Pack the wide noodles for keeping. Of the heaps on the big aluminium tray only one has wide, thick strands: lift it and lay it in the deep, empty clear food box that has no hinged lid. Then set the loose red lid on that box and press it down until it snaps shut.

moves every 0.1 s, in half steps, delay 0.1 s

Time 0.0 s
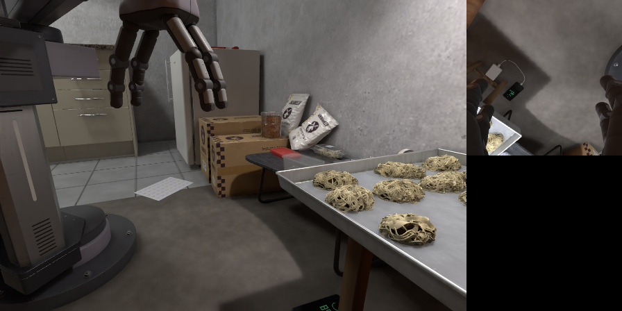C516 R477506335500600500409500541126t518426647i518574647m482574647r482426647e458444351

hold
R508500502500506500500t500506500i500494500m500494500r500506500
R520500501500514500500t500512500i500489500m500489500r500511500
R533500500500522500500t500511500i500489500m500489500r500511500
R536500499500524500500t500506501i500490502m500490502r500510502
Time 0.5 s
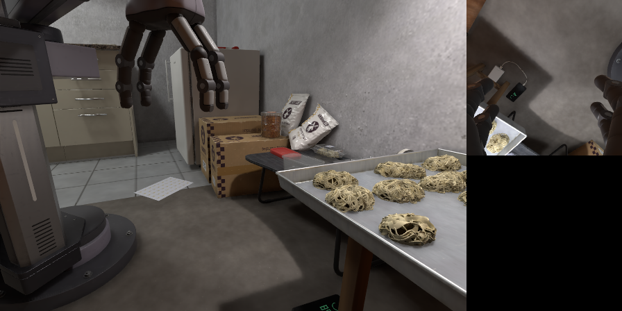C516 R479506335500600500412500547114t518435647i518565647m482565647r482435647e460444351

R521500499500514500500t500496500i500500499m500500499r500500499
R507500499t500499499i500500499m500500499r500500499
Rt500501499
Rt500505501i500493501m500493501r500507501
Rt500501500i500501500m500501500r500499500
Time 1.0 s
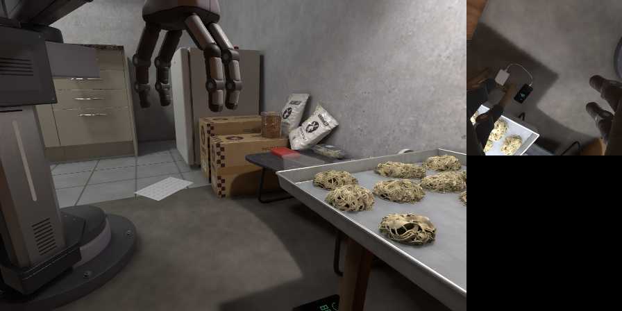C516 R483506334500600500416500554108t518437647i518561647m482561647r482439647e464444351

R500504500t500501500i500501500m500501500r500499500
R500514500e498514499
R500528500e498528499
R500542500e498538499
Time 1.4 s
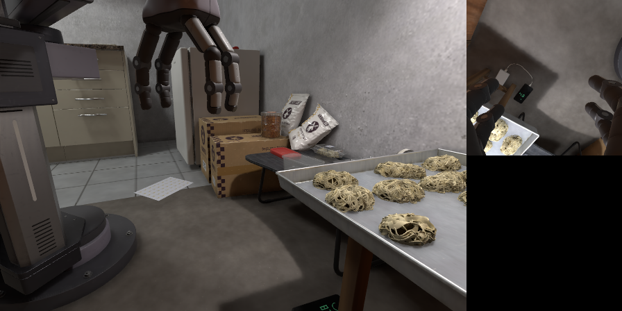C516 R483506334500600500416500554105t518439647i518560647m482560647r482440647e464445351

R500552500e498544499
R500560500e498546499
R500558500e498544499
R500558500e498544499
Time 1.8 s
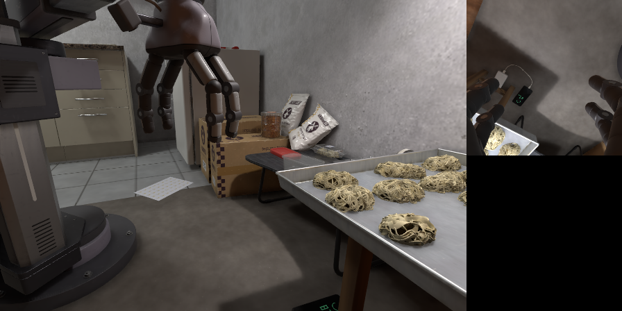C516 R483516334500600500416500554105t518439647i518560647m482560647r482440647e464455351

R500556500e498544499
R500556500e498544499
R500558500e498544499
R500558500e498544499
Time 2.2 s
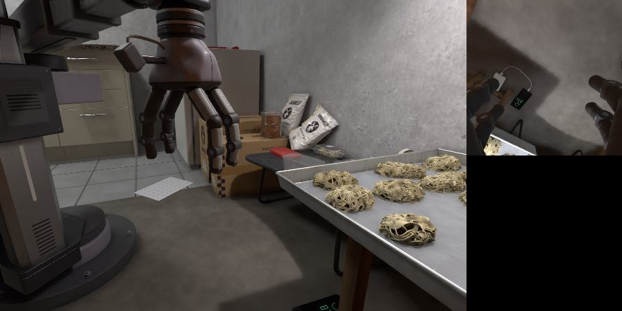C516 R483526334500600500416500554105t518439647i518560647m482560647r482440647e464465351

R500556500e498544499
R500552500e498544499
R500542500e498542499
R500528500e498528499
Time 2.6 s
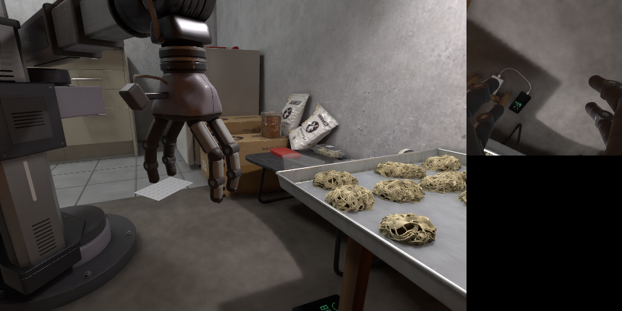C516 R483536334500600500416500554105t518439647i518560647m482560647r482440647e464475351

hold
hold
hold
hold
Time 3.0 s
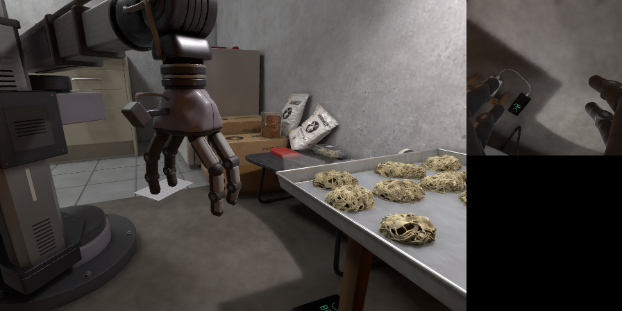C516 R483540334500600500416500554105t518439647i518560647m482560647r482440647e464478351

R524500500500494500500
R552500503500484500500
R581500503500474500500
R598500503500468500500
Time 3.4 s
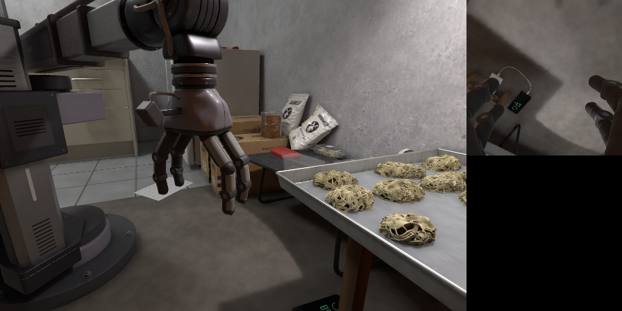C516 R489540335500600500413500550105t518439647i518560647m482560647r482440647e469478351

R609500503500464500500
R605500503501464498500
R607500504501464498500
R609500503500464500500
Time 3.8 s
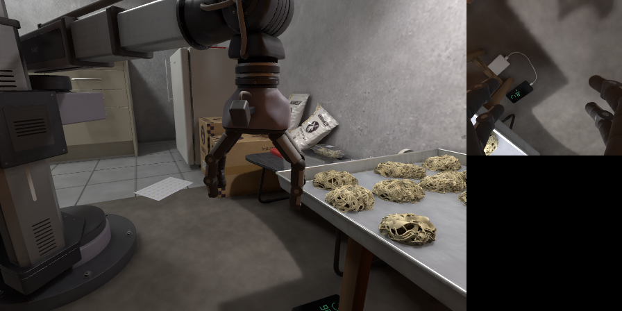C516 R507540335500600500405500530105t518439647i518560647m482560647r482440647e490478350

R609500503500464500500
R605500503501466498500
R608500505501466498500
R607500502500466500500
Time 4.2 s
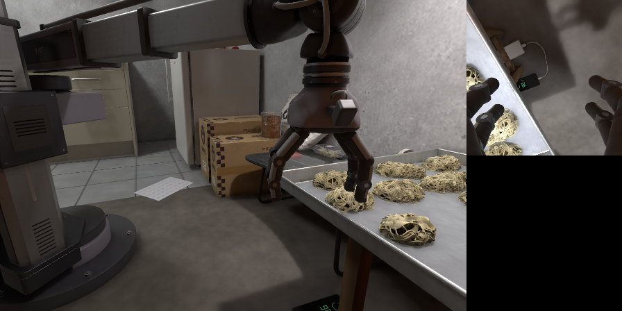C516 R533540336500600500400500500105t518439647i518560647m482560647r482440647e512478349

R609500503500464500500
R603500503500466500500
R591500504501470498500
R574500502501476498500
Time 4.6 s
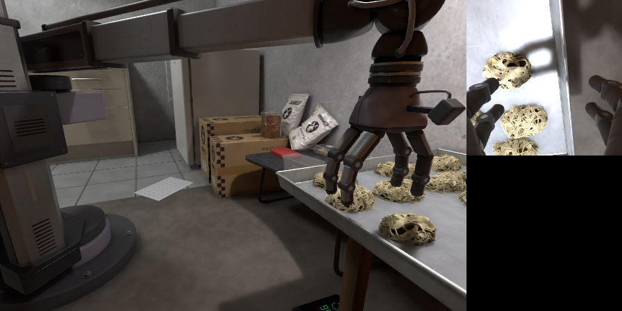C516 R556540336499600500403499475105t518439647i518560647m482560647r482440647e535478348

R552498503501482498500
R539500503498488499500
R520500501498494499500
R504500500500498500500
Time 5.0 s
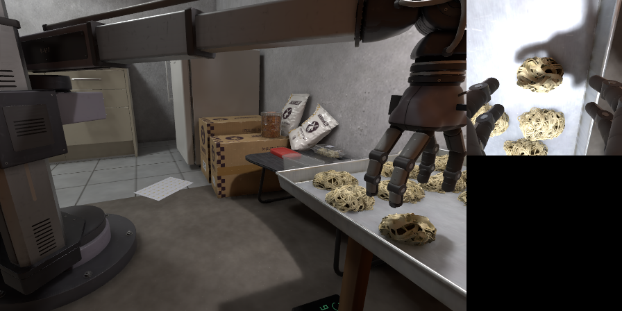C516 R568539337500600501408500462105t518439647i518560647m482560647r482440647e547478348

hold
hold
R500502500
R501510498e500510500
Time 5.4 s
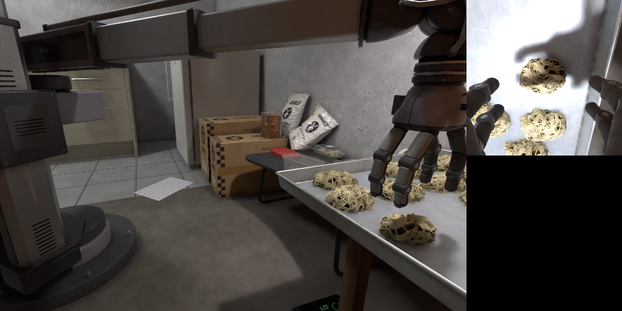C516 R569540337500600500408500460105t518439647i518560647m482560647r482440647e547478348

R501526498e500526500
R500542500e500538500
R500554500e500546500
R500558500e500546500
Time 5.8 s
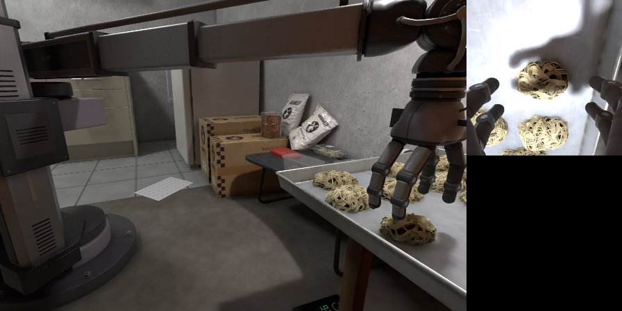C516 R569546337500600500408500460105t518439647i518560647m482560647r482440647e547483348

R500558500e500546500
R500552500e500546500
R500538500e500538500
hold
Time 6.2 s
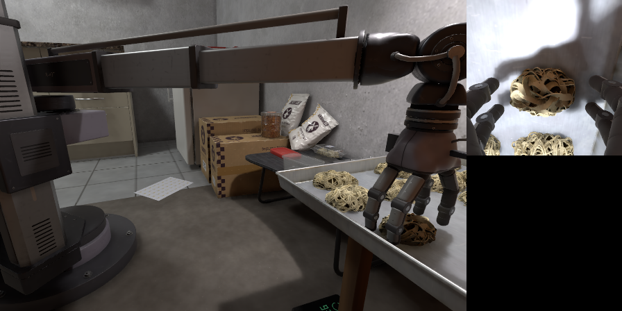C516 R569556337500600500408500460105t518439647i518560647m482560647r482440647e547493348

hold
hold
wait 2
Rt500504500i500496500m500496500r500504500
Rt500510500i500491500m500491500r500509500
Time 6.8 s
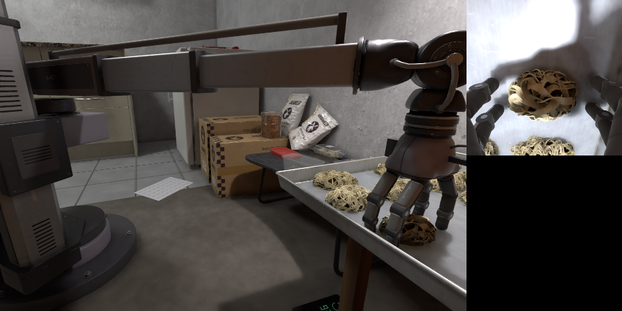C516 R569557337500600500408500460105t518440647i518560647m482560647r482440647e547495348

Rt500511500i500489500m500489500r500511500
Rt500508500i500489500m500489500r500511500
Rt500505500i500489500m500489500r500511500
Rt500504500i500489500m500489500r500512500
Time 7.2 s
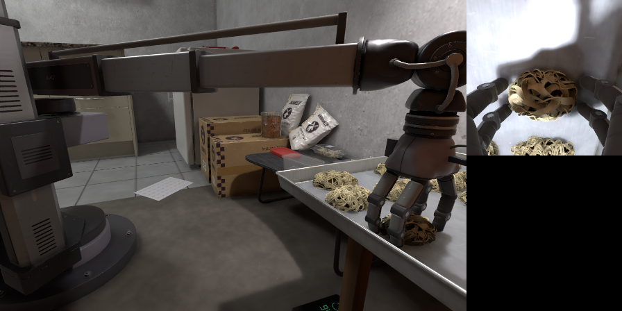C516 R569557337500600500408500460081t518451647i518548647m482548647r482452647e547495348

Rt500505500i500489500m500489500r500511500
Rt500507500i500495500m500495500r500505500
Rt500508500i500495500m500495500r500505500
Rt500500499i500498500m500498500r500502500
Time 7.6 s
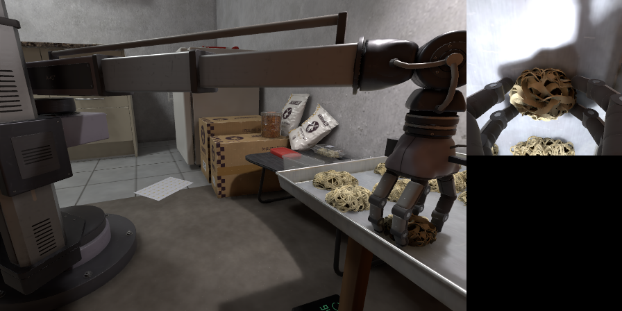C516 R569557337500600500408500460066t518458647i518539647m482539647r482460647e547495348

Rt500501499i500491499m500491499r500509499
Rt500502500
Rt500503500
Rt500504500i500494499m500494499r500507499
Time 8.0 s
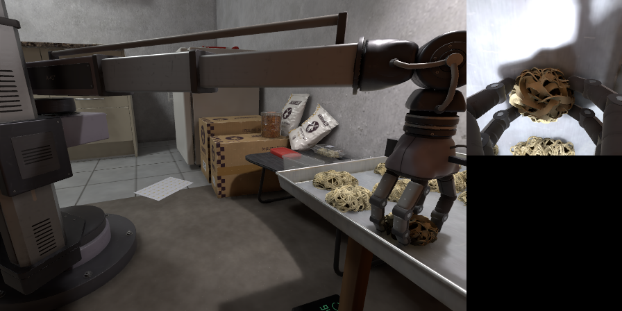C516 R569557337500600500408500460058t518459647i518534646m482533646r482465646e547495348

Ri500494499m500494499
Rt500504500r500506500
Rm500496500
Ri500497500
R500492500e500494500
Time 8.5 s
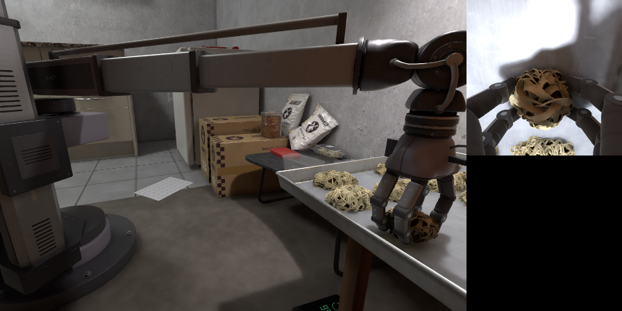C516 R569557337500600500408500460051t518463647i518530646m482529646r482470646e547495348

R500478500e500478500
R500460500m500499500r500502500e500464500
R500450500e500456500
R500446500i500499500e500454500
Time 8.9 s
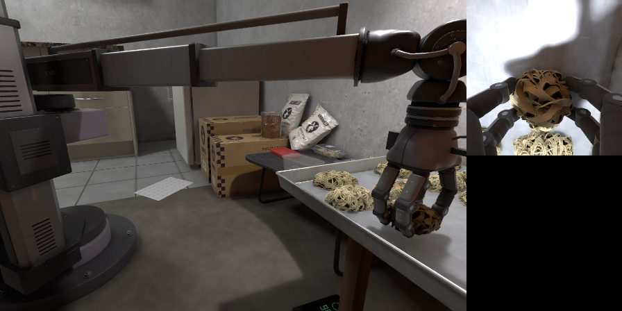C516 R569553337500600500408500460050t518463647i518529646m482528646r482470647e547491348

R500448500e500454500
R500458500r500501500e500460500
R500478500
hold
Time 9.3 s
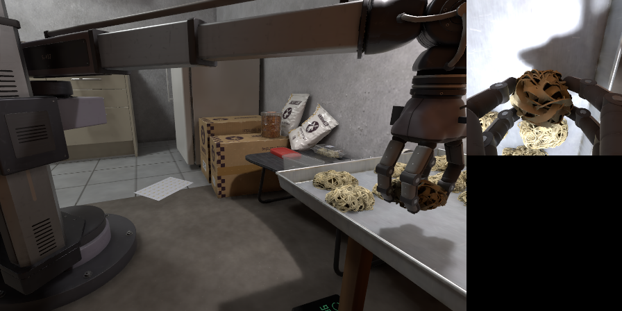C516 R569543337500600500408500460050t518463647i518530646m482528646r482470647e547481348

hold
hold
hold
R498498523500492500500
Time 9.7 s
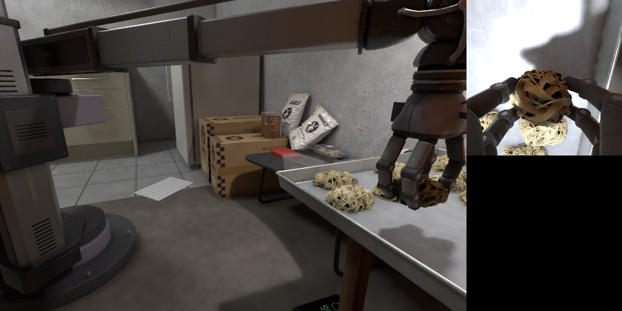C516 R569542337500600500408500460050t518463647i518530646m482528646r482470647e547481348

R496498549500482500500
R497498576500472500500
R498500592500466500500
R497500600500464500500
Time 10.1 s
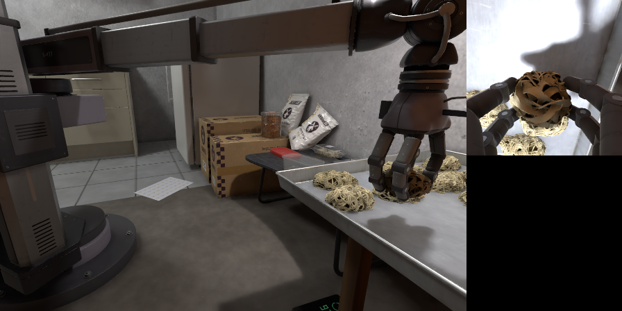C516 R569542346500600500414500450050t518463647i518530646m482528646r482470647e547480356

R495500599500464500500
R495500604500462500500
R496500602502462501500
R495500599502464501500
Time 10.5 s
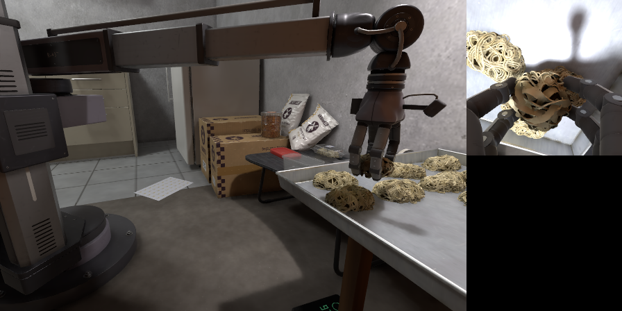C516 R568542367500600500430500428050t518463647i518530646m482528646r482470647e545480376

R496500598501464498500
R496500602501464498500
R497500600500464500500
R497500600502464501500
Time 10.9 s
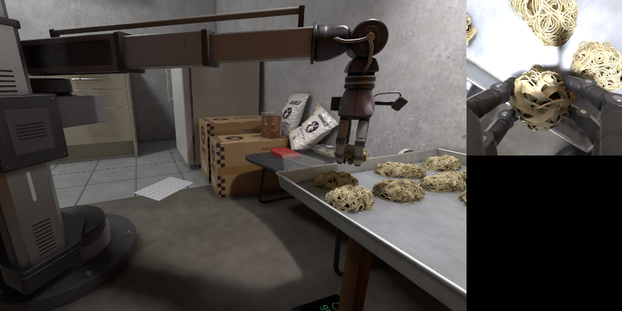C516 R568542386500600500449500414050t518463647i518530646m482528646r482470647e543480395

R495500599502464501500
R495500604500462500500
R496500598500464500500
R496500598502464501500
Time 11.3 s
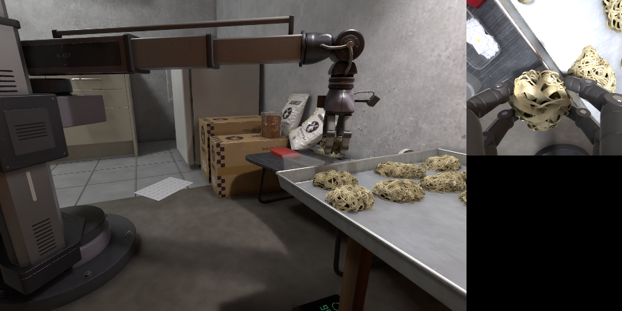C516 R567542411500600500478500402050t518463647i518530646m482528646r482470647e542480415

R497500600502464501500
R496500602500464500500
R495500599501464498500
R495500599501462498500
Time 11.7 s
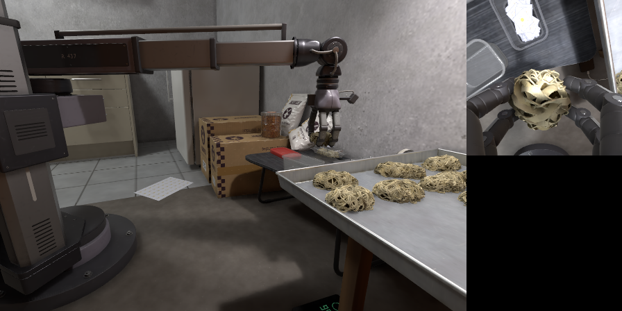C516 R566542432499600500505500400050t518463647i518530646m482528646r482470647e542480434

R496500602500462500500
R496500602502464501500
R496500598502464501500
R497500585500468500500
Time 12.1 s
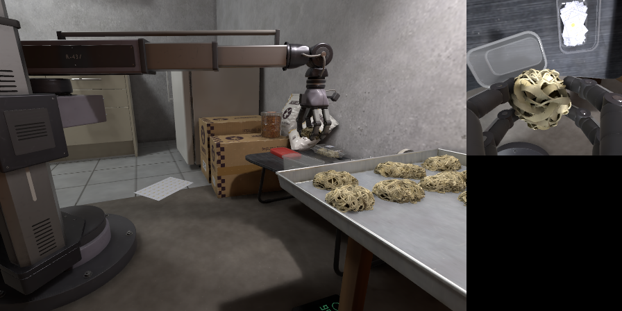C516 R565542453500600500532500405050t518463647i518530646m482528646r482470647e540480453

R497500572500474500500
R497500552502482501500
R499500535502488501500
R499500515
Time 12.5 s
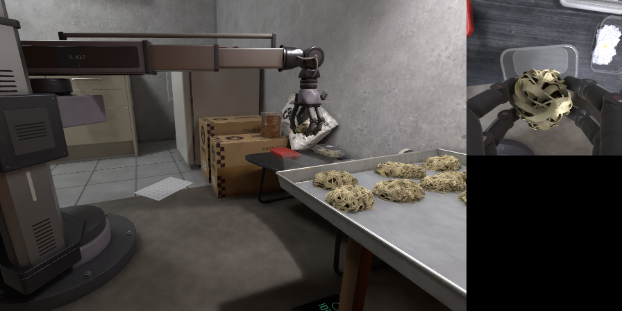C516 R565542469499600500550500413050t518463647i518530646m482528646r482470647e540480467

R499500506500498500500
hold
hold
hold
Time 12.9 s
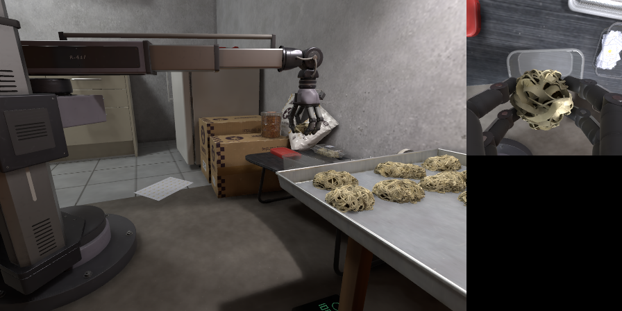C516 R564542471499600500552500415050t518463647i518530646m482528646r482470647e540480469

R501508498e498508499
R500520500e498520499
R500532500e497532501
R500544500e497538501
R500556500e498544499
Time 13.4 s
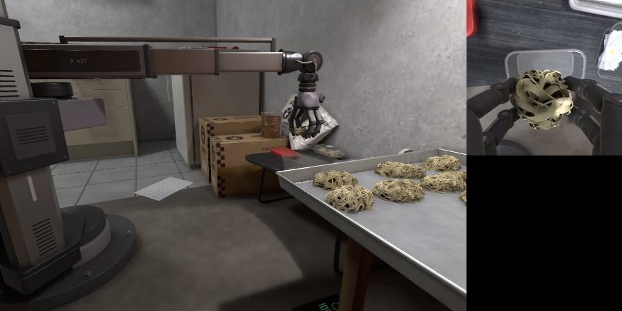C516 R564545471499600500552500415050t518463647i518530646m482528646r482470647e540484468

R500558500e497546501
R500558500e497546501
R500558500e498546499
R500558500e498544499
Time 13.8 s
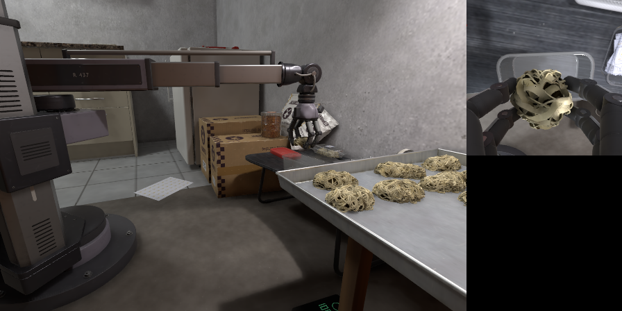C516 R564556471499600500552500415050t518463647i518530646m482528646r482470647e540494468

R500558500e498544499
R500556500e497544501
R500558500e497546501
R500558500e497546501
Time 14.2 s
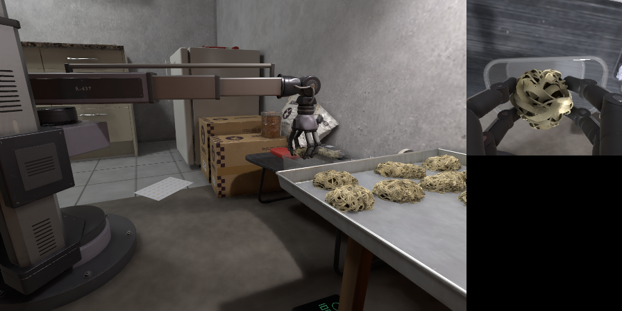C516 R564565471499600500552500415050t518463647i518530646m482528646r482470647e540504468

R500556500e498544499
R500554500e498546499
R500546500e498544499
R500532500e497532501
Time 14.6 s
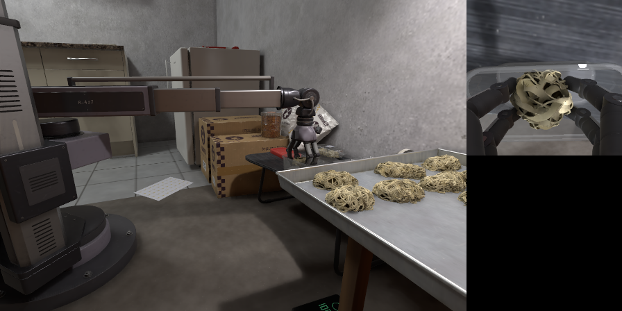C516 R564575471499600500552500415050t518463647i518530646m482528646r482470647e540514468

hold
hold
hold
hold
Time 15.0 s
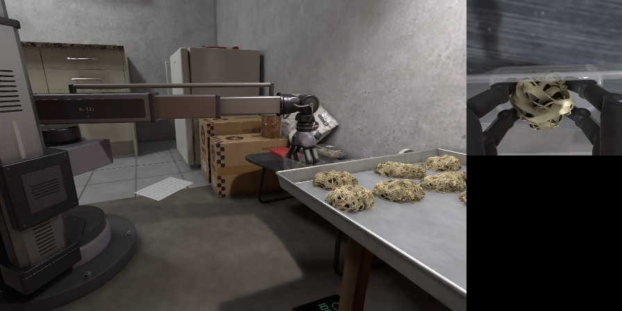C516 R564580471499600500552500415050t518464647i518530646m482528646r482470647e540518468

hold
Rt500499500i500501500m500501500r500500499
Rt500496500i500507501m500508501r500494500
Rt500493500i500513500m500514500r500488500
Rt500494500i500513500m500514500r500488500
Rt500496500r500491500
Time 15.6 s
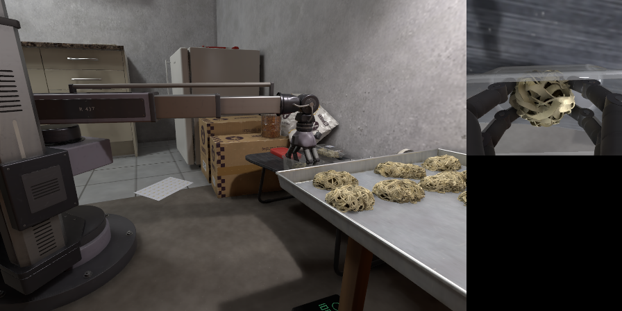C516 R564579471499600500552500415060t518460647i518536647m482535647r482464647e540518468

hold
hold
hold
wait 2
R500490500e498490499
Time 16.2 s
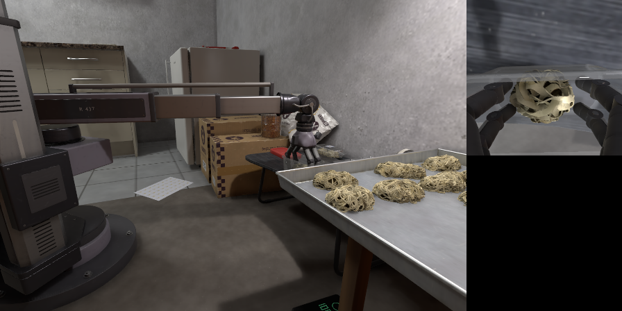C516 R564579471499600500552500415073t518456647i518544647m482544647r482456647e540518468

R500474500e498474499
R500458500e498462499
R500446500e497454501
R500442500e497454501
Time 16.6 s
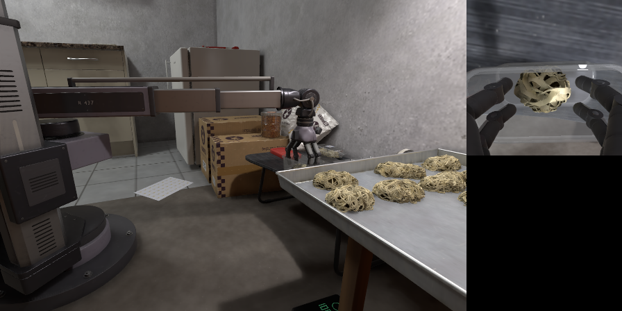C516 R564573471499600500552500415073t518456647i518544647m482544647r482456647e540513468

R500442500e497454501
R500442500e497456501
R500442500e497454501
R500448500e498454499
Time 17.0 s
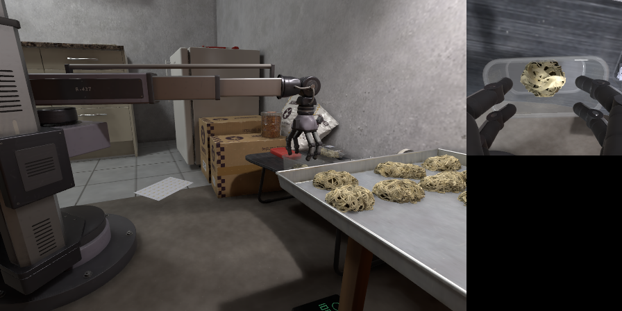C516 R564563471499600500552500415073t518456647i518544647m482544647r482456647e540503468

R500464500e498464499
R500482500
hold
hold
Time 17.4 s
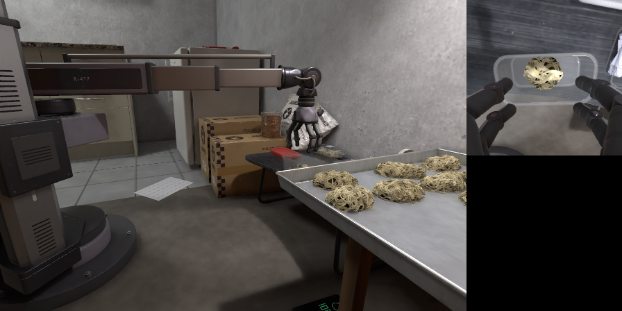C516 R564557471499600500552500415073t518456647i518544647m482544647r482456647e540496468

hold
R500500513500490500500t500499500i500501500m500501500r500499500
R500498529500480500500t500493500i500507500m500507500r500493500
R501500545500472500500t500488500i500512500m500512500r500488500
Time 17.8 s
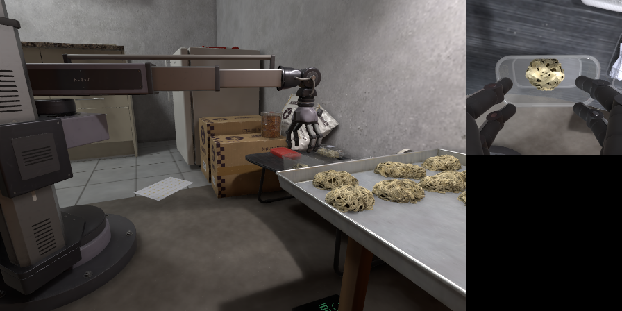C516 R564557473499600500556500417074t518455647i518545647m482545647r482455647e540496469

R502500552500466500500t500484500i500516500m500516500r500484500
R502500556500462500500
R501498558500460500500
R499500557500460500500
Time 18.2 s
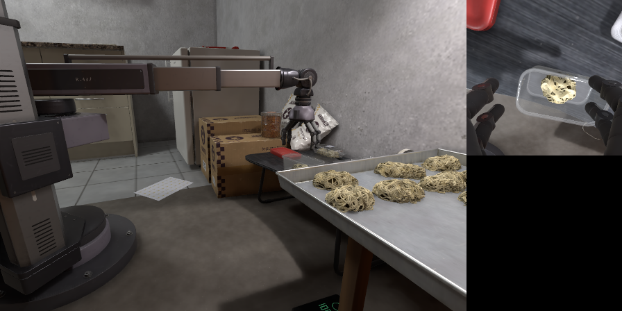C516 R565557484499600500575500434106t518439647i518561647m482561647r482439647e541496479

R500500560501460498500
R501500558501462498500
R501500558500462500500
R501500558500460500500
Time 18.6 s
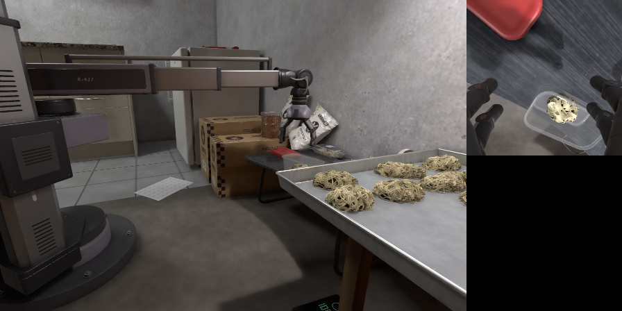C516 R565557497500600500591500459108t518438647i518562647m482562647r482438647e540496490

R500500555500462500500
R499500557502462501500
R501500558502462501500
R501500558500462500500
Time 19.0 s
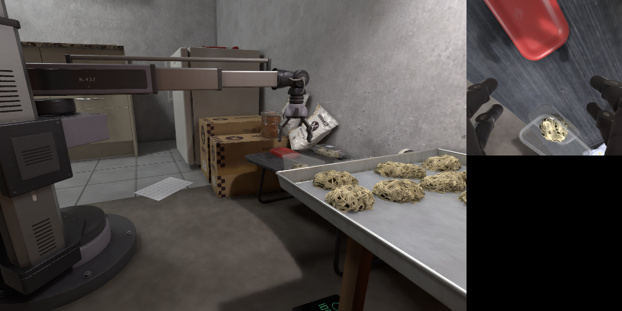C516 R565557509500600500599500487108t518438647i518562647m482562647r482438647e541496501

R500500560500460500500
R499500557500462500500
R499500557500462500500
R502500547500468500500
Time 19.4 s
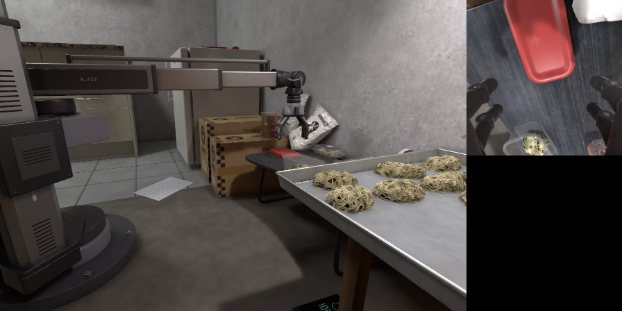C516 R565557521500600499599500515108t518438647i518562647m482562647r482438647e542496512

R500500542500472500500
R500500529500480500500
R499500520500486500500
R502500510
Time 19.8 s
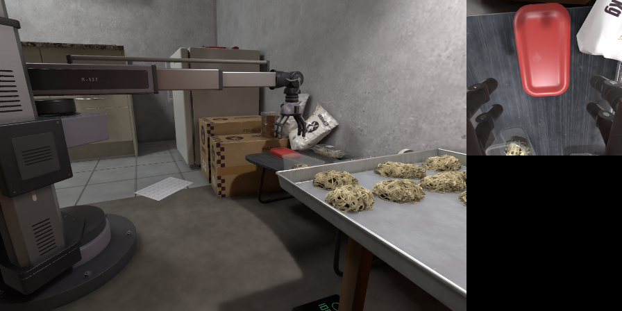C516 R565557529500600499594500533108t518438647i518562647m482562647r482438647e542496520

R500500504
hold
hold
R500502500
R500510500e501510498
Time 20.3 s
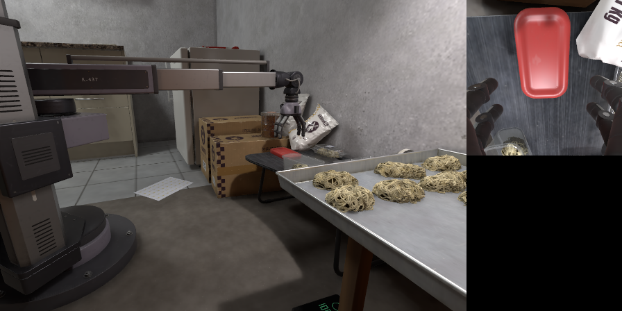C516 R566557530500600499594500535108t518438647i518562647m482562647r482438647e542496522

R500524500e501524498
R500540500e501536498
R500552500e501546498
R500560500e501546498
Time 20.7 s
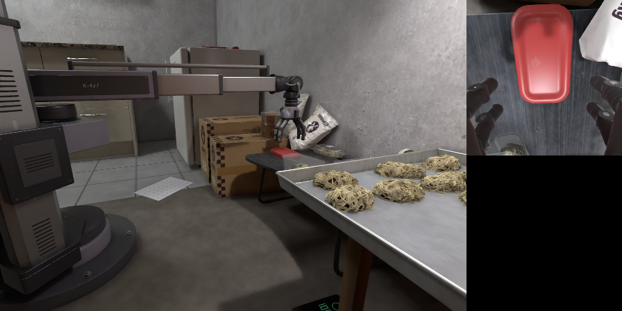C516 R566563530500600499594500535108t518438647i518562647m482562647r482438647e542500522

R500558500e501546498
R500558500e501544498
R500558500e501544498
R500556500e501544498
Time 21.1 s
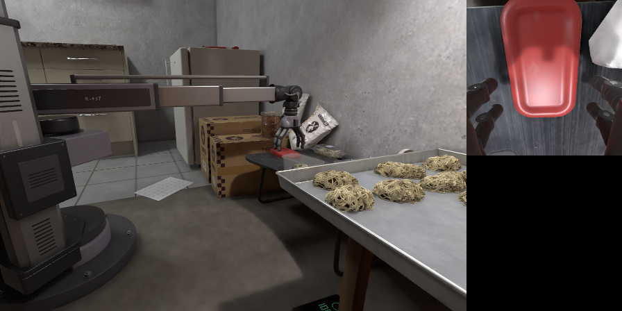C516 R566572530500600499594500535108t518438647i518562647m482562647r482438647e542511522

R500546500e501546498
R500528500e501528498
hold
hold
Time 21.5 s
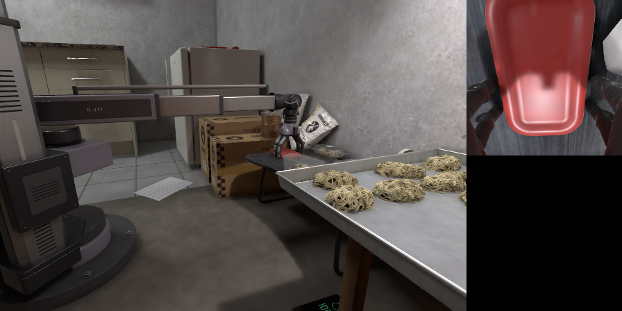C516 R566581530500600499594500535108t518438647i518562647m482562647r482438647e542519522

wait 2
Rt500505500i500497500m500497500r500502500
Rt500510500i500491500m500492500r500508500
Rt500512500i500488500m500489500r500511500
Ri500490500m500489500r500511500
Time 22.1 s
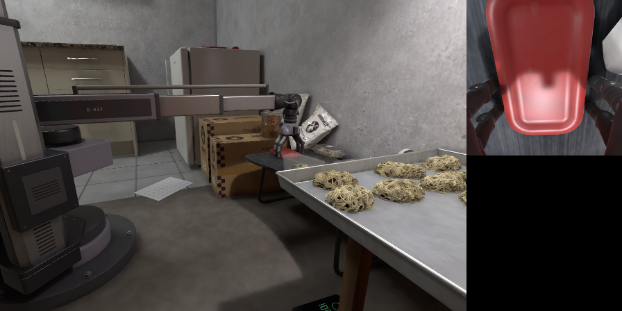C516 R566581530500600499594500535104t518441647i518560647m482560647r482439647e542519522

Rt500501501i500492501m500492501r500506501
Rt500513501i500475500m500475500r500522500
Rt500526499i500459496m500460496r500539496
Rt500530498i500458494m500458494r500544494
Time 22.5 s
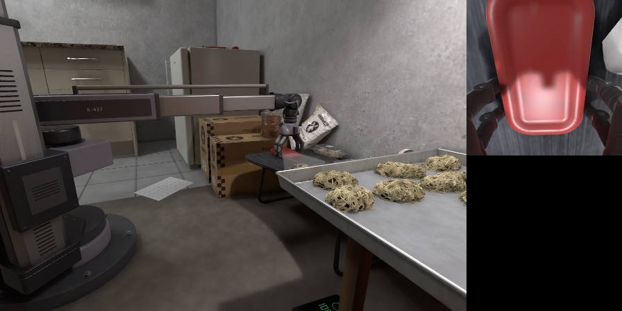C516 R566581530500600499594500535093t518445647i518553647m482554647r482445647e542519522

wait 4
R500490500e500490500
R500474500e500474500
R500456500e500460500
R500446500e501454498
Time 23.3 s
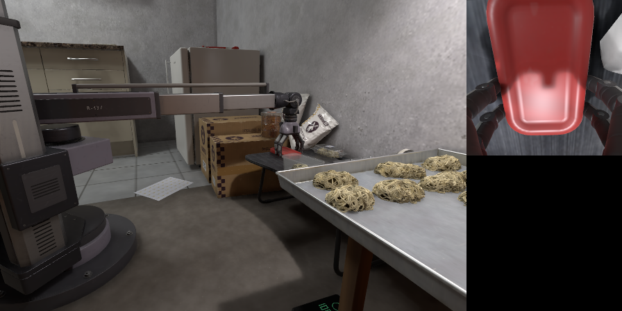C516 R566579530500600499594500535091t518446647i518553647m482553647r482446647e542517522

R500440500e501454498
R500440500e501454498
R500442500e501454498
R500444500e501454498
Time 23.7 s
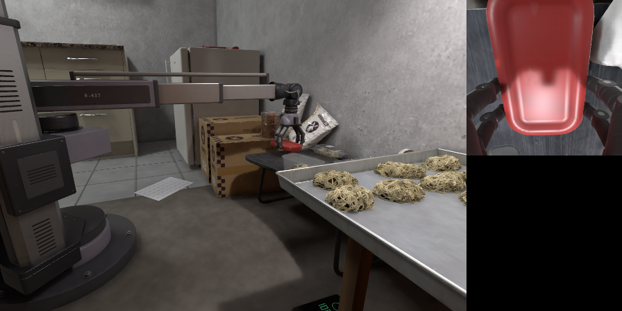C516 R566568530500600499594500535091t518446647i518553647m482553647r482446647e542507522

R500456500e501456498
R500476500
hold
hold
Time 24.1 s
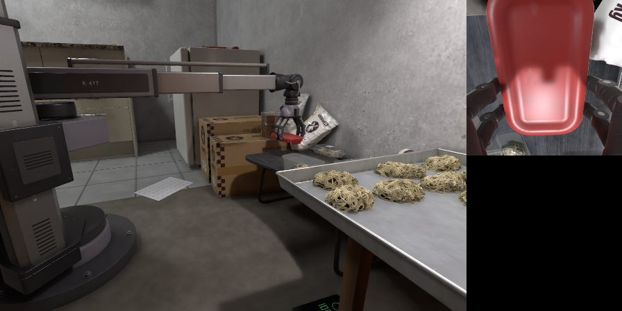C516 R566560530500600499594500535091t518446647i518553647m482553647r482446647e542498522

R503500475502498501500
R503498446501494503500
R506498417500492504500
R508500400499492506500
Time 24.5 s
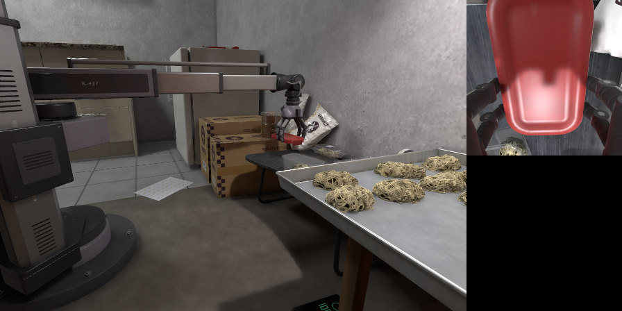C516 R566560526500600500593500536091t518446647i518553647m482553647r482446647e543499516

R508500391499492506500
R507500388499492506500
R508500391500492504500
R509500389500490504500
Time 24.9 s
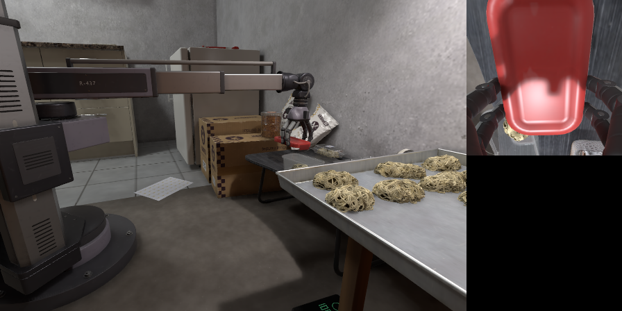C516 R567560502495600500590505542091t518446647i518553647m482553647r482446647e546499497

R509498389499490506500
R510498392499492506500
R508498404500494504500
R506498423498494504500
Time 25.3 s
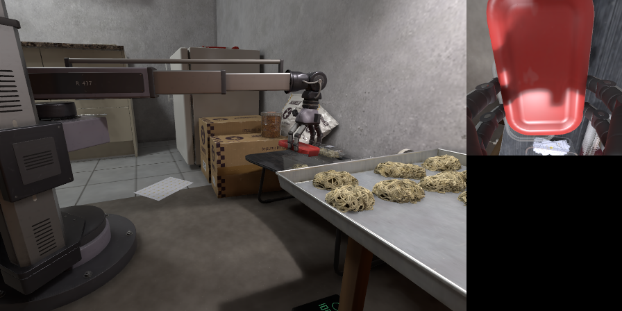C516 R569560479491600500587508548091t518446647i518553647m482553647r482446647e550499475

R505500443499494502500
R503500461499496502500
R501500480
hold
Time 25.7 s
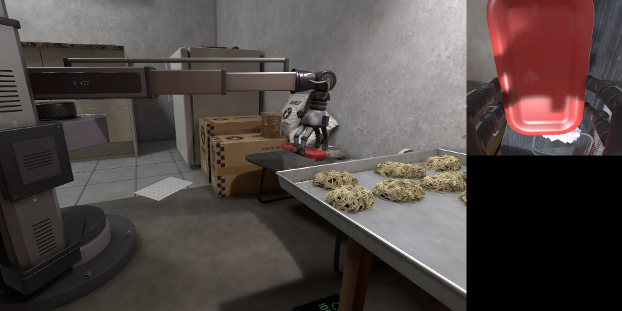C516 R570560465489599499585510552091t518446647i518553647m482553647r482446647e551499464

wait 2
R500500500
hold
R500510500e501510498
R500524500e500524500
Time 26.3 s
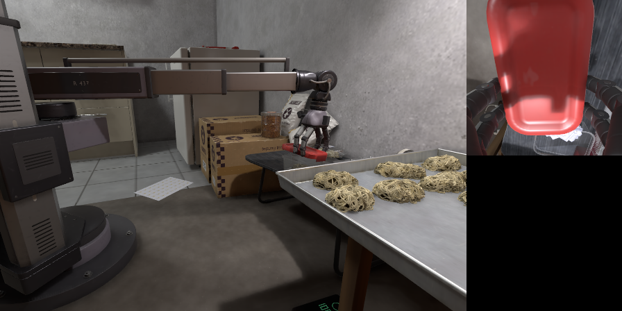C516 R570560465489599499585510552091t518446647i518553647m482553647r482446647e551499464

R500534500e500534500
R500528500e500528500
R500514500e500514500
hold
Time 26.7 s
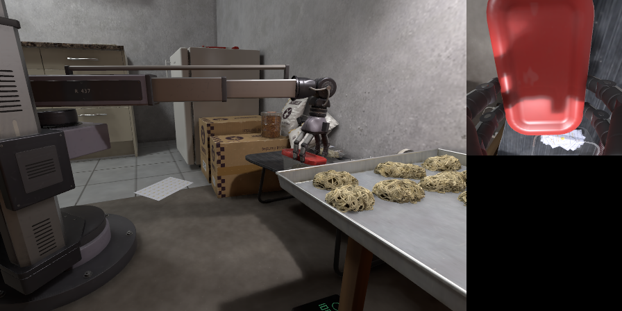C516 R570566465489599499585510552091t518446647i518553647m482553647r482446647e551504464

hold
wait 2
R498500499
R495500497
R494500499
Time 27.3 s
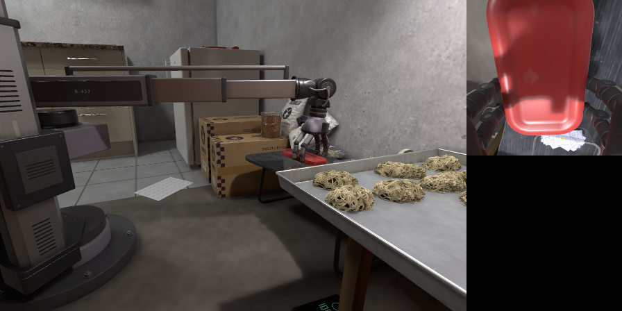C516 R569566465489599499585510552091t518446647i518553647m482553647r482446647e551505464

R494500504
R496502505501500494500
R497502501502500487500
R496502500501500485500
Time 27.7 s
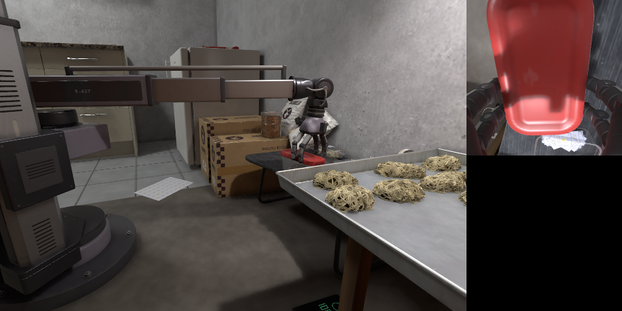C516 R568566465491600499585509552091t518446647i518553647m482553647r482446647e549505464

R497502501501500485500
hold
R500500500499500497500
hold
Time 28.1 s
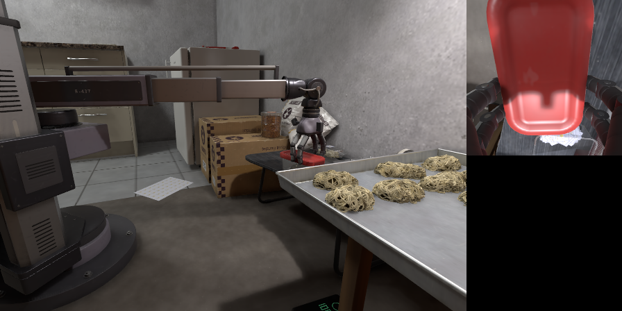C516 R568566465500600499586500552091t518446647i518553647m482553647r482446647e543505463

hold
R500504500
R500512500e498512499
R500520500e498520499
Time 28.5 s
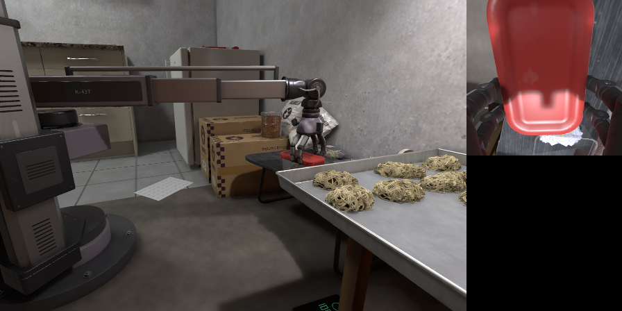C516 R568567465500600499586500552091t518446647i518553647m482553647r482446647e543505464

R500518500e498518499
Rt500528499i500457494m500457494
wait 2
R500504500
R500496500e497490501
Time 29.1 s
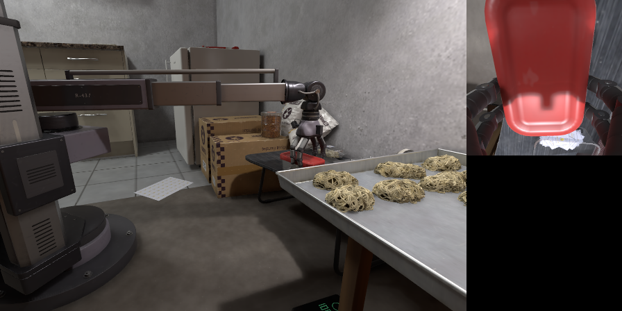C516 R568569465500600499586500552091t518446647i518553647m482553647r482446647e543508464

R500488500e497482501
R500484500e498482499
hold
hold
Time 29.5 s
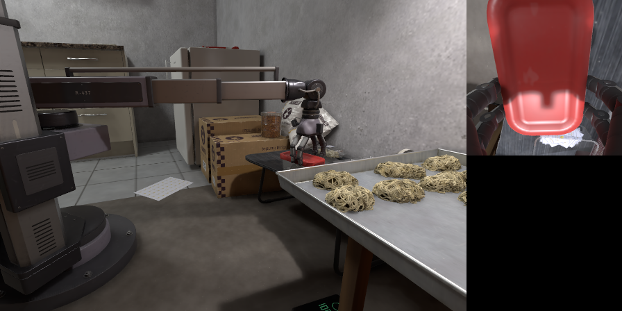C516 R568567465500600499586500552091t518446647i518553647m482553647r482446647e543505464

hold
R500502500
R500508500
R500512500
hold
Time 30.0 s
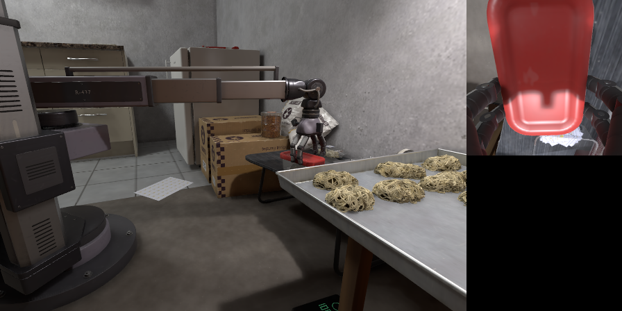C516 R568567465500600499586500552091t518446647i518553647m482553647r482446647e543506464

R500502500
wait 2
Rt500517500i500473499m500474499r500527499
Rt500503500i500495500m500495500r500505500
Rt500499500i500501500m500501500r500499500
Rt500499500i500501500m500501500r500499500
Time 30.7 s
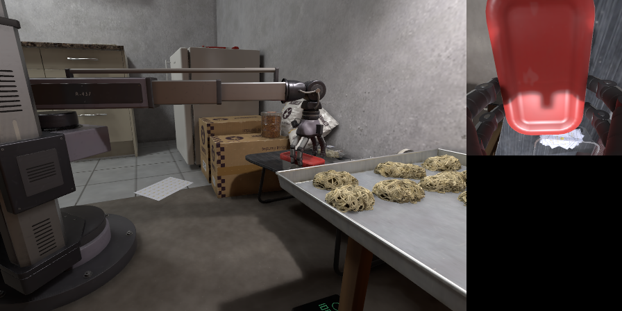C516 R568568465500600499586500552093t518444647i518554647m482554647r482445647e543507464

Rt500499500i500501500m500501500r500499500
Rt500498500i500502500m500502500r500498500
Rt500493500i500507500m500507500r500493500
Rt500494500
Rt500497500m500504500r500497500
hold
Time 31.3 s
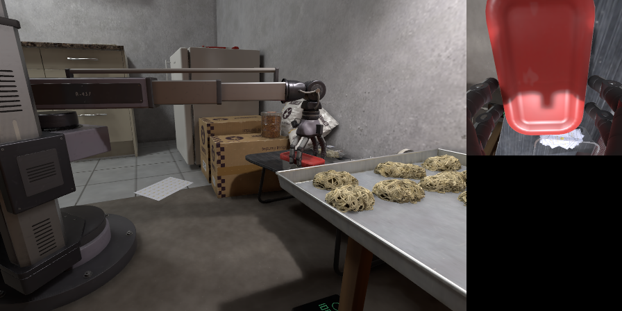C516 R568568465500600499586500552107t518438647i518561647m482561647r482438647e543507464

Rt500501500
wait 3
R500494500
R500482500e498482499
R500464500e498466499
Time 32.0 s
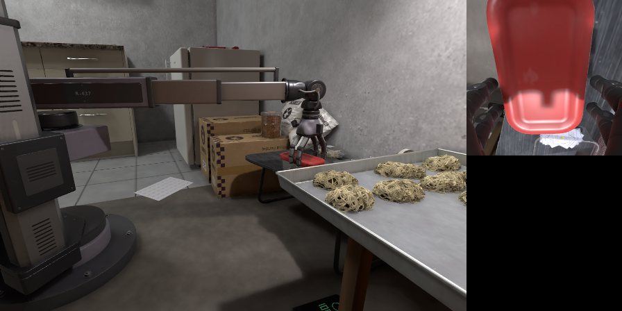C516 R568567465500600499586501552108t518438647i518562647m482562647r482438647e543506464

R500450500e498456499
R500440500e498454499
R500442500e498454499
R500440500e498454499
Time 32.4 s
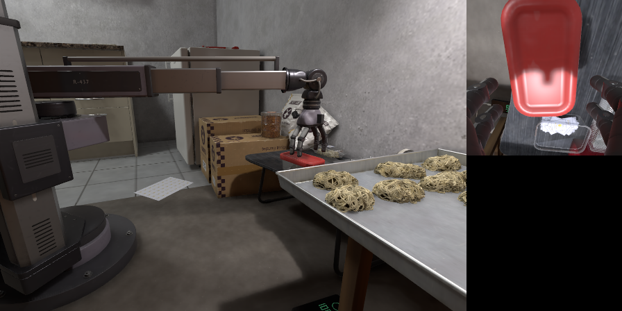C516 R568558465500600499586501552108t518438647i518562647m482562647r482438647e543498464

R500442500e498456499
R500440500e498454499
R500444500e498456499
R500456500e498456499
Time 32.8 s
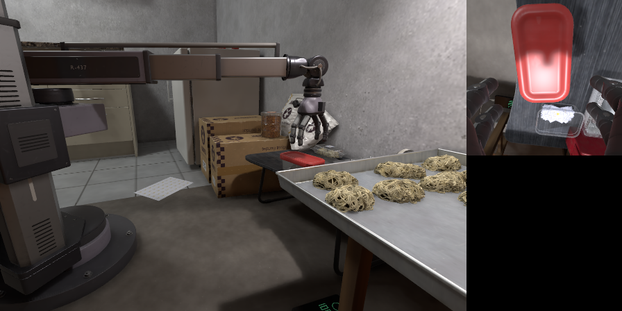C516 R568548465500600499586501552108t518438647i518562647m482562647r482438647e543488464

R500472500e498472499
hold
hold
hold
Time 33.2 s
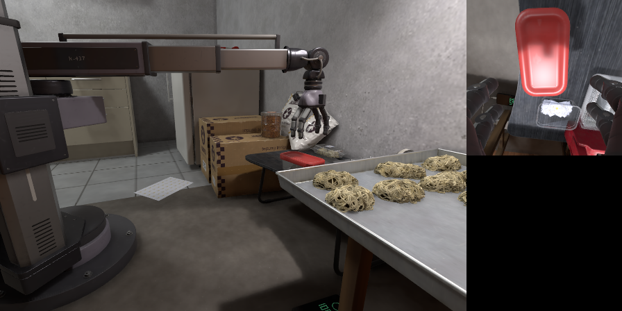C516 R568543465500600499586500552108t518438647i518562647m482562647r482438647e543481464

hold
hold
hold
hold
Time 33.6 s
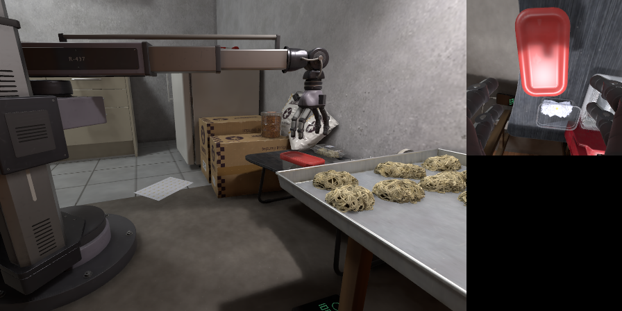C516 R568543465500600499586500552108t518438647i518562647m482562647r482438647e543482464

hold
hold
hold
hold
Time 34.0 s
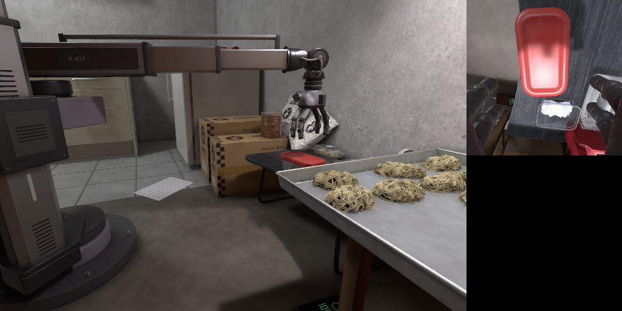C516 R568543465500600499586500552108t518438647i518562647m482562647r482438647e543482464

done
